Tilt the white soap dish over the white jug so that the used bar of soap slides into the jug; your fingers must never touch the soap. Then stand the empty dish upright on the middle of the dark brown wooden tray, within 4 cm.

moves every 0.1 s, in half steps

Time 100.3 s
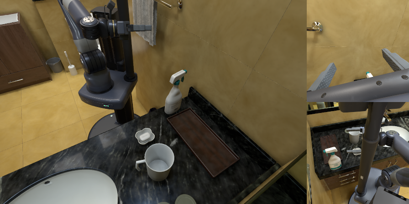C547 R497573424597507524525462411110e392546477

hold
R498510492500500502500
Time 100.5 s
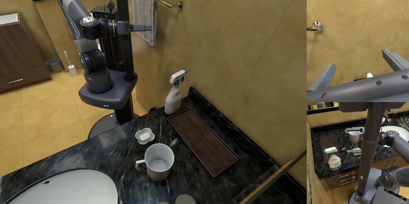C547 R497573424597507524525461411110e392546477

R501530478502500506500
R502552462501498512500
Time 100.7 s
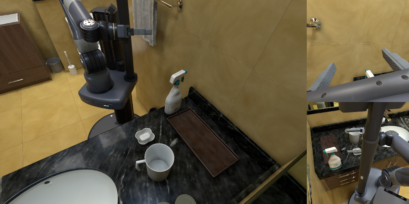C547 R497577421597510524526463411110e395544476

R502572448501498518500
R501584438503498522500
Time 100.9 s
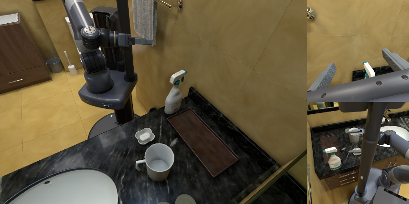C547 R497586415595517525530465411110e402540470

R497588436503496522500
R495588436503496520500
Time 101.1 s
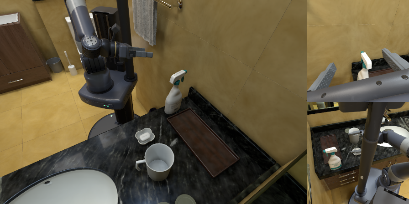C547 R497596408593525527534469411110e410535459

R495586436503498520500
R493586438503498520500
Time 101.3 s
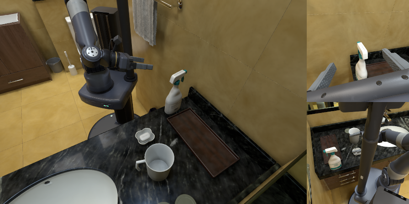C547 R496606400591531528537473411110e417532446

R491588438503496520500
R491586438503496520500
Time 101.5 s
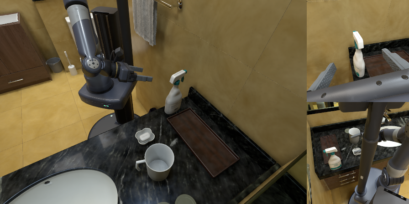C547 R495616393588537530540477411110e422531433

R491586436501498520500
R489586437501498520500
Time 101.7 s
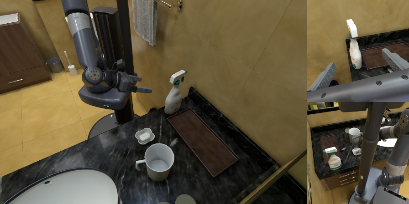C547 R494626386584543531543481412110e426533421

R489586437503498520500
R489584437503498518500
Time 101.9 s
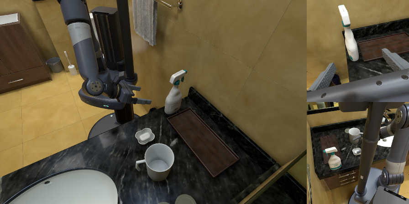C547 R493635379581549533545486412110e430536409

R487586437501496518500
R487586439501496520500
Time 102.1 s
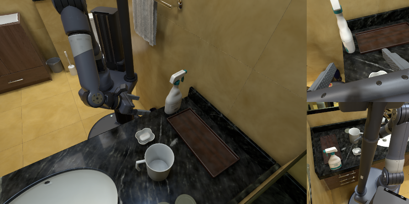C547 R492645372576554535548489413110e433540398

R487586439501498520500
R489584439501498518500
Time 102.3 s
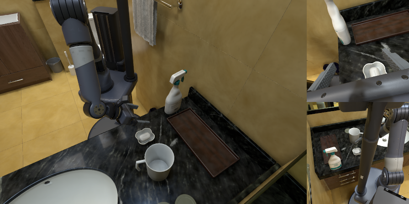C547 R491655366572559536549494413110e435545389

R489584439501498518500
R488572451501498514500
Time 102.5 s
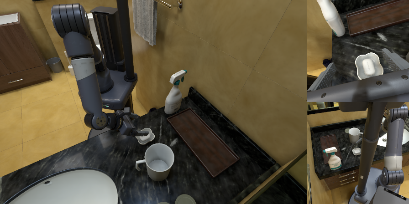C547 R489664359568563538550498414110e437552381

R491552466502500510500
R495528480500500506500
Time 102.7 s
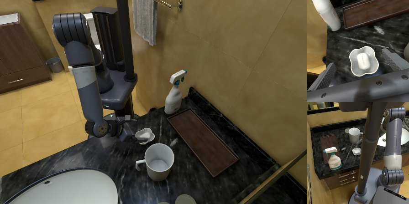C547 R489669356565565538551500414110e438556375

hold
hold
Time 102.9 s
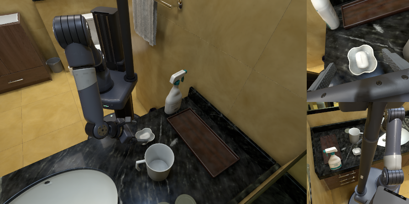C547 R489670355565566538551500414110e438557374

R498498504
hold
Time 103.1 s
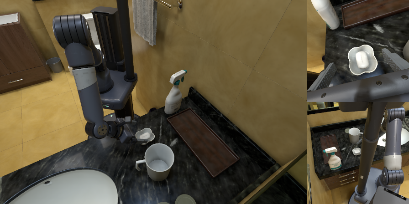C547 R489670355565566538551500414110e438557375

hold
R498496504
hold
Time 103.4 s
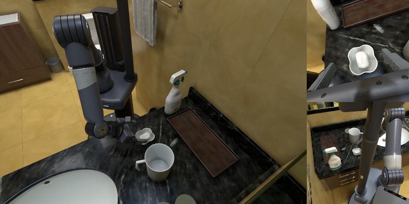C547 R488670356565566538551500414110e438557375

R498498502
hold
hold
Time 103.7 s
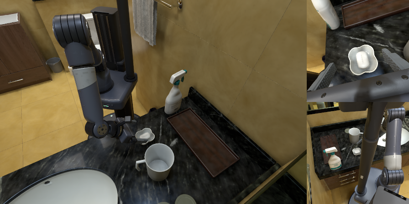C547 R488670356565566538551500414110e438557375

R510526502
R522552503
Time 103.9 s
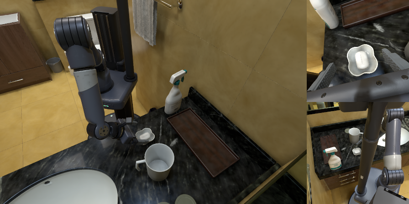C547 R490674356565566538551500414110e439559373

R528562509
R527556513
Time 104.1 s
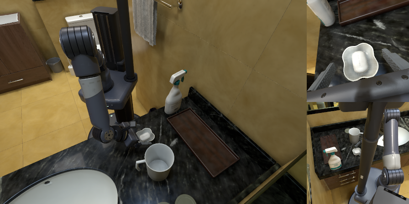C547 R493681357565566538551500414110e443564370

R519540513
R512524509
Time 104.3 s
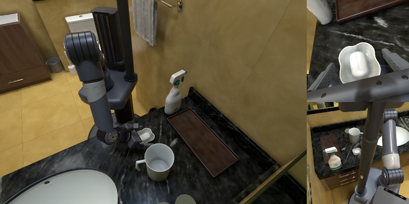C547 R495685358565566538551500414110e445567368

R504510504
hold
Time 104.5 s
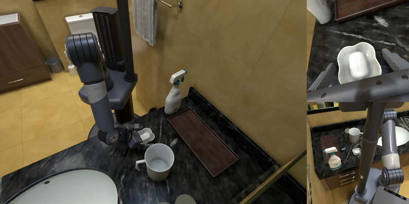C547 R496686358565566538551500414110e446568367

R498498502
R498498502500500502460
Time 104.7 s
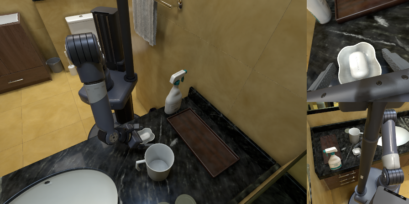C547 R496686358565566538551500414110e446568367

R498498502500500502460
R500498502500500500460
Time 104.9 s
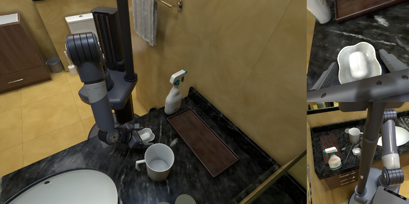C547 R496686358565566538551500414094e446568367

R500498502500500498460
R498498502500500500460
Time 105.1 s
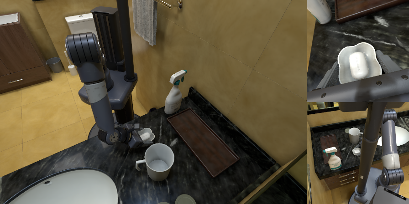C547 R496686358565566538551500414082e446568367

R498498502500500500460
R498498502500500500490
R498498500500500500490
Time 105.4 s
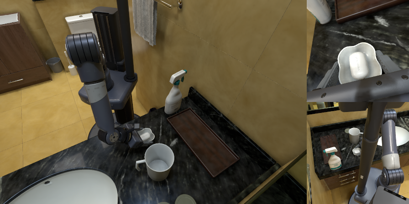C547 R496686358565566538551500414082e446568367

R498500500500500500490
hold
hold
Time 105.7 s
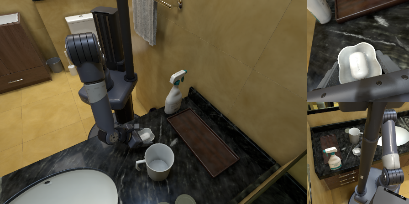C547 R496686358565566538551500414082e446568367

hold
hold
R500482502
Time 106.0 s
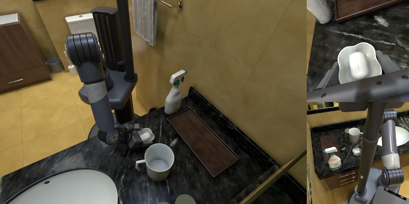C547 R496685358565566538551500414082e446568367

R502462502500504500500
R514440505498514500500
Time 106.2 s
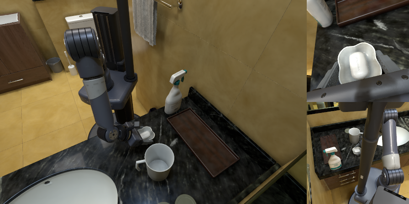C547 R497680358566566536548500412082e445565370

R526424503500528500500
R532418501500534498500
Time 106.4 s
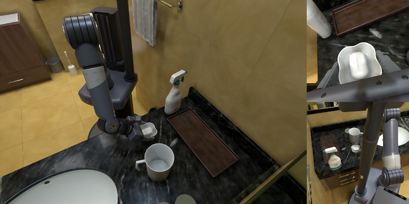C547 R500671358569566528537500407082e445558376

R532418497500536498500
R529416485500536500500
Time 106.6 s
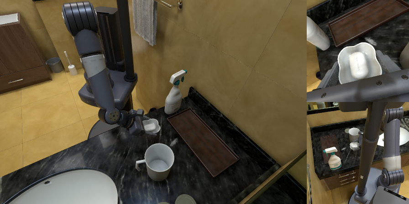C547 R504662357573566518524500403082e444551384

R519414473500536504500
R502420452499530514500
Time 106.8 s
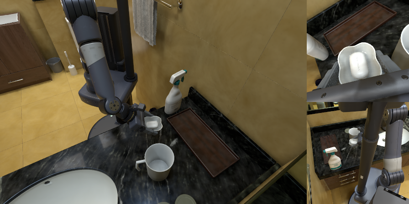C547 R506653354573568509511501401082e442545392

R485432435501520524500
R477452419503516530500
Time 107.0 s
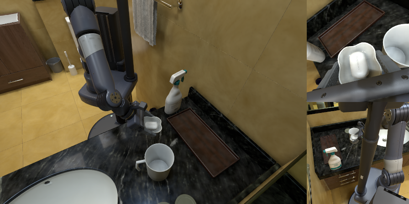C547 R504646346566575505505502400082e439542397

R476470413503514530500
R479482427501510526500
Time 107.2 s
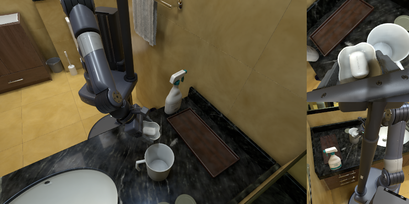C547 R501644336557582503500503400082e439542397

R484490447499506518500
R493496474500502508500
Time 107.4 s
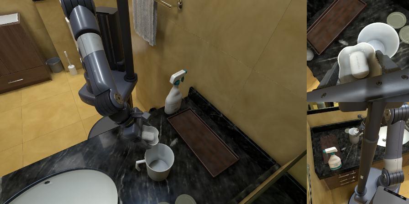C547 R500643331552585502498503400082e440543395

hold
hold
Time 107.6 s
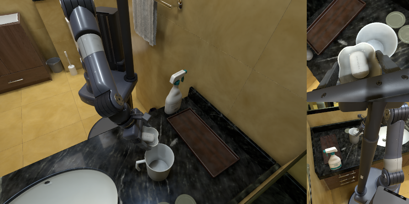C547 R500643331552586502498503400082e440544394

hold
R494500494498500508500
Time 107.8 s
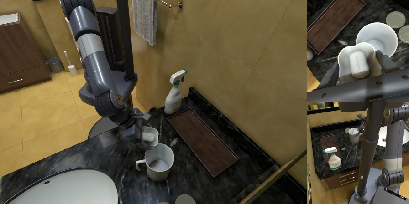C547 R500643331551586502498503400082e440544394

R491500482497498516500
R487502469497496524500
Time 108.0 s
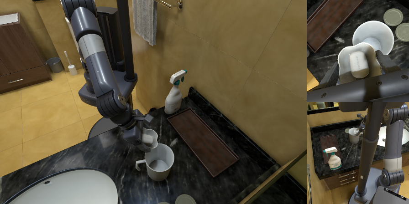C547 R499644328544590501499502400082e441545393

R482504461495496532500
R480502457492496536500
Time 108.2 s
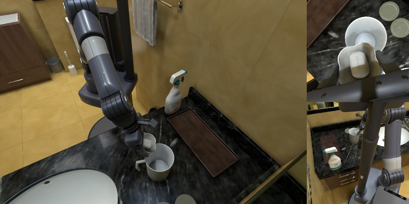C547 R497645323532595500500500400082e443546391

R482500459492496536500
R486500463492496536500
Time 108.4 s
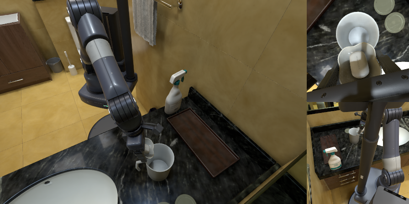C547 R495645318519598498502497400082e446549388

R487500469492496536500
R493498480492496536500
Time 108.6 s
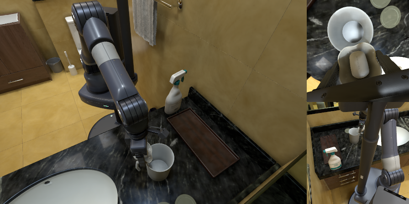C547 R494645315505600495504495400082e450551386

R499498488491494534500
R502496494491494534500
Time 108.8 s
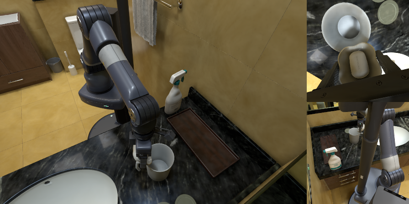C547 R494645314493599492507492401082e454554386

R504494496492494536500
R506494496492494536500
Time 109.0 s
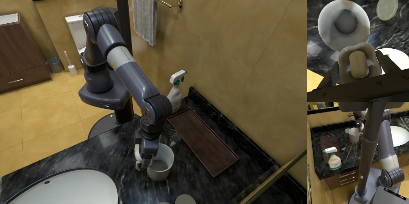C547 R495644313479597489511491401082e458556385

R506494498492494536500
R506490498492492536500
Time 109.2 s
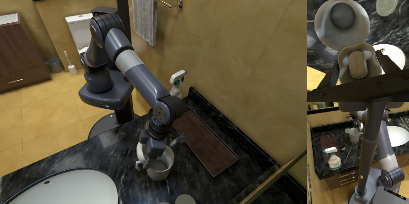C547 R496644313466593485515489402082e463560384

R506490498491492534500
R508492500491494534500
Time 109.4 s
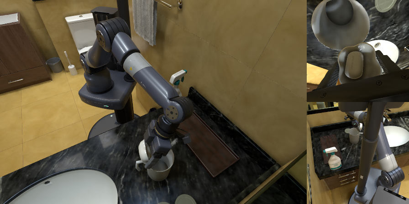C547 R497643313455587481519488403082e467563384

R508492500493494534500
R506494500495496526500
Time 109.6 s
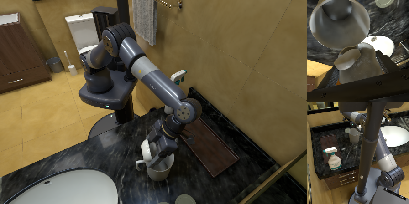C547 R498642313445581478522488403082e472567384

R502494502495498516500
R500496502498498508500
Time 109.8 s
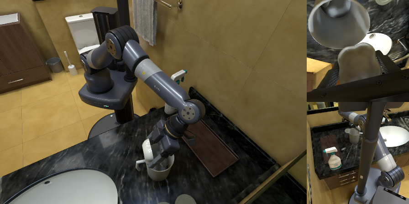C547 R498642313441577476523488404082e474569384

hold
hold
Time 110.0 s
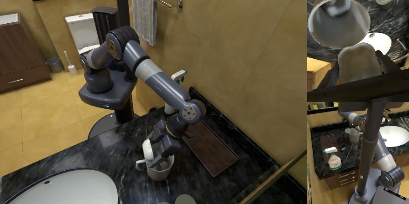C547 R498642313441577476524488404082e474570384

hold
hold
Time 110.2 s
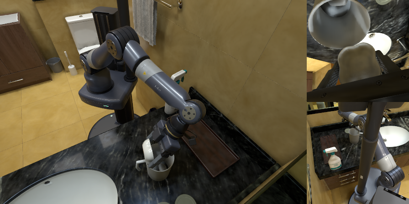C547 R498642313441577476524488404082e474570384

hold
R498498500
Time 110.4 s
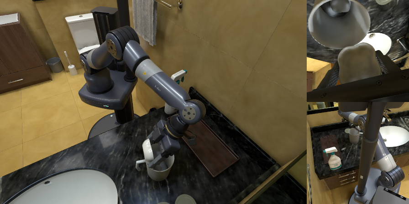C547 R498642313441577476524488404082e474570384

hold
hold
hold
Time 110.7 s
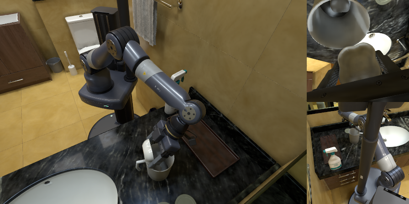C547 R498642312441577476524488404082e474570384

R512498510502500492500
R525496521505498484500
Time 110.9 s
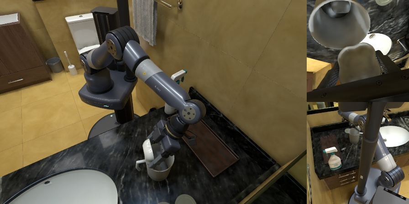C547 R499642313443579477523488403082e474570384

R541492534507496474500
R552492542511496468500
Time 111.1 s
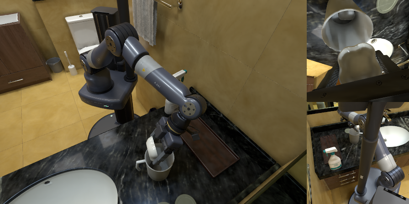C547 R504642316451584478524489404082e473567386

R560494545512498464500
R560500545512498462500
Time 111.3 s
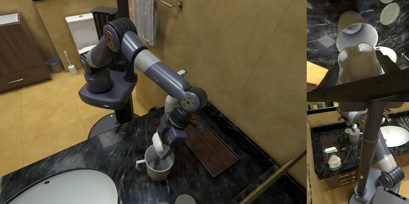C547 R510641321462591481523490403082e472564388

R560508545514496463500
R560516543514496463500
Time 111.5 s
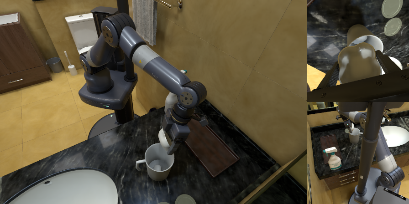C547 R517642326476596486524491403082e471561390

R560524543514498463500
R558530541512498464500
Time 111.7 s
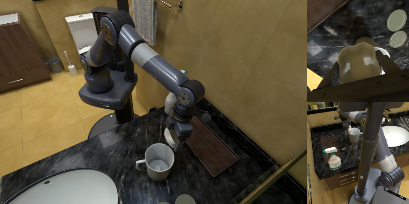C547 R524645330490599490523493403082e470560391

R558536539512496464500
R559540537514496463500
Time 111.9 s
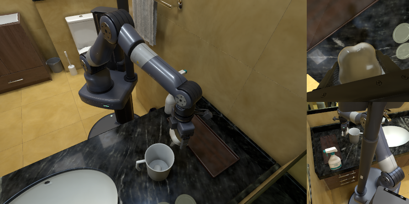C547 R531649335503600495524494403082e470559392

R557542536514498463500
R557544536514498463500
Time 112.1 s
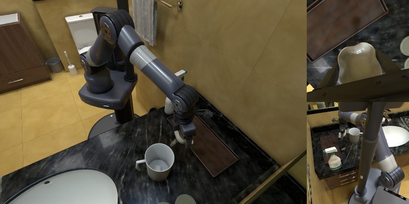C547 R538654339517599500524496403082e470560391

R557544536514498463500
R557546536512498462500
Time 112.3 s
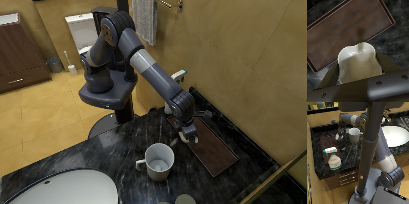C547 R544659343531595505525498403082e471561390

R556546538512498462500
R556546538512498462500
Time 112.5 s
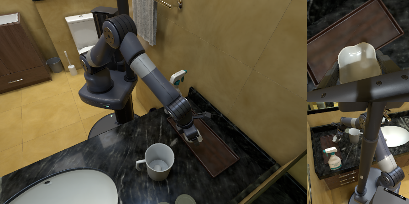C547 R551664347544589510525498403082e472563389

R557548536512498462500
R554552538512498464500
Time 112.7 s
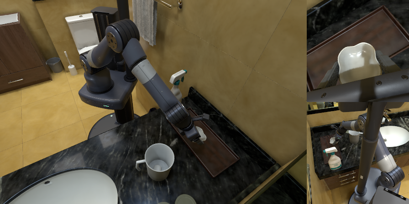C547 R557669351556582514525499403082e475567388

R551550536509498466500
R545550532509500468500
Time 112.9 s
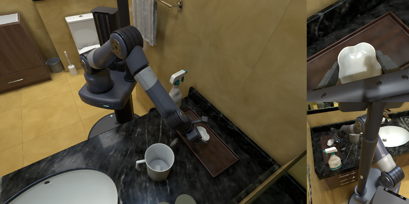C547 R563675355565574517526500403082e478572386

R529544523507500478500
R513534513502500490500
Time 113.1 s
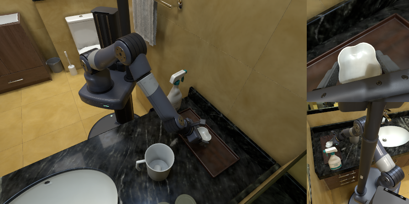C547 R567680358572567519526500403082e481577384

R504522504500500496500
R498516502
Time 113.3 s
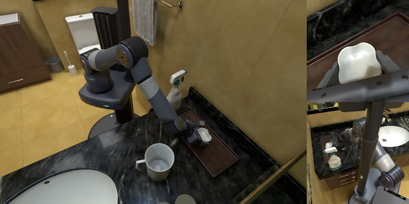C547 R568683358573566519526500403082e482579384

hold
hold
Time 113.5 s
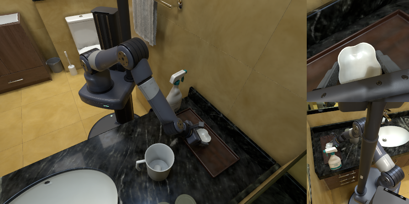C547 R568684358573566519526500403082e482580383

hold
R498502500
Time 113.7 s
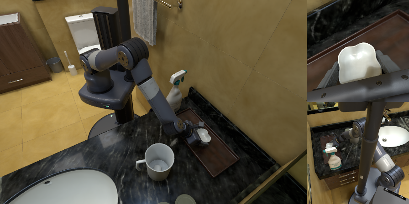C547 R568684358573566519526500403082e482580383

R498504500
R498506502
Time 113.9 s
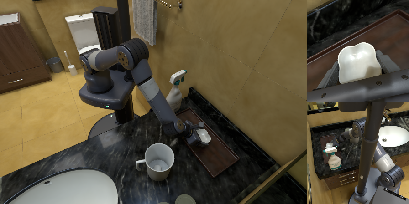C547 R568684358573566519526500403082e482580383

R498498502
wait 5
R498498502500500500528
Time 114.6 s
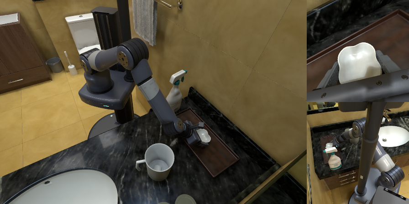C547 R568684358573566519526500403082e482580383

hold
hold
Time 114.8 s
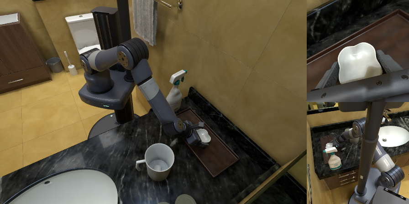C547 R568684358573566519526500403091e482580383

hold
hold
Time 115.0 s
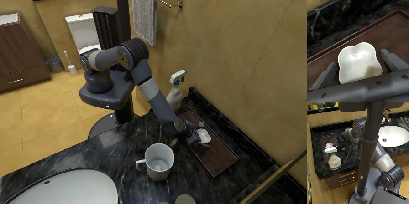C547 R568684358573566519526500403109e482580383

hold
R498496500
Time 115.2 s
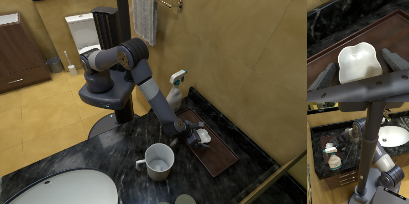C547 R568684358573566519526500403110e482580383

R490484498
R480468495
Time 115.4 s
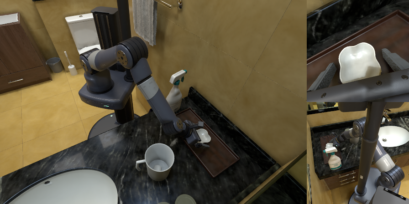C547 R566682358573566519526500403110e482579383

R468446493
R458432494
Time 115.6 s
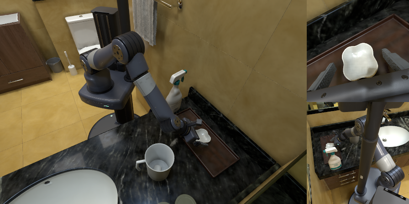C547 R563675356573566519525500403110e479575384

R454424492
R458430490
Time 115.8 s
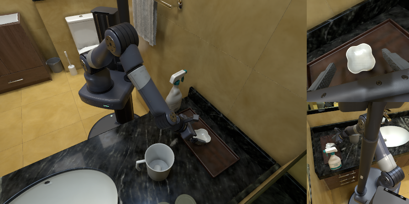C547 R558667355573566519525500403110e474568385

R468446493
R478464497
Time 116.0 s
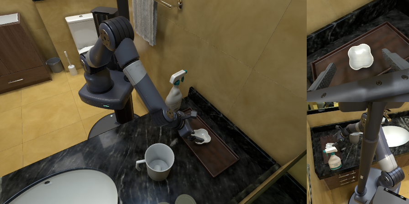C547 R555662354573566519525500403110e470563387

R490482500
R496492500
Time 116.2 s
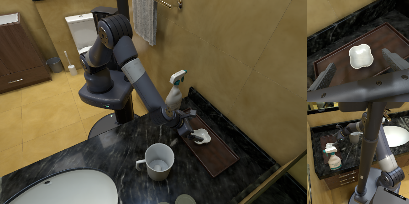C547 R554661354573566519526500403110e468562387

hold
hold
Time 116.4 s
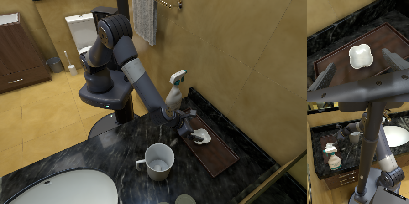C547 R554661354573566519526500403110e468562387

hold
hold
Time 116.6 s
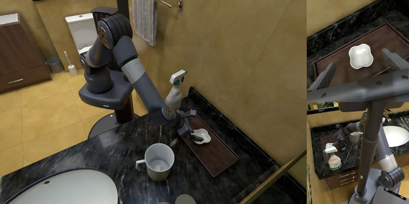C547 R554661354573566519526500403110e468562387

hold
hold
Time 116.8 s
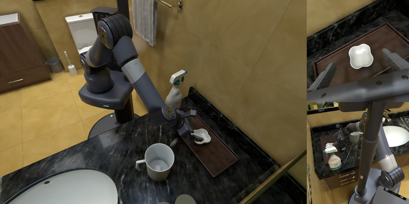C547 R554661354573566519526500403110e468562387

hold
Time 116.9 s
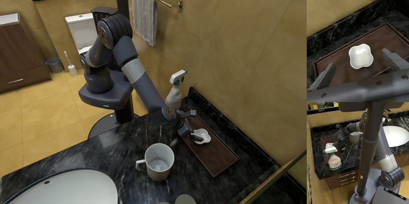C547 R554661354573566519526500403110e468562387

hold
hold
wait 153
done
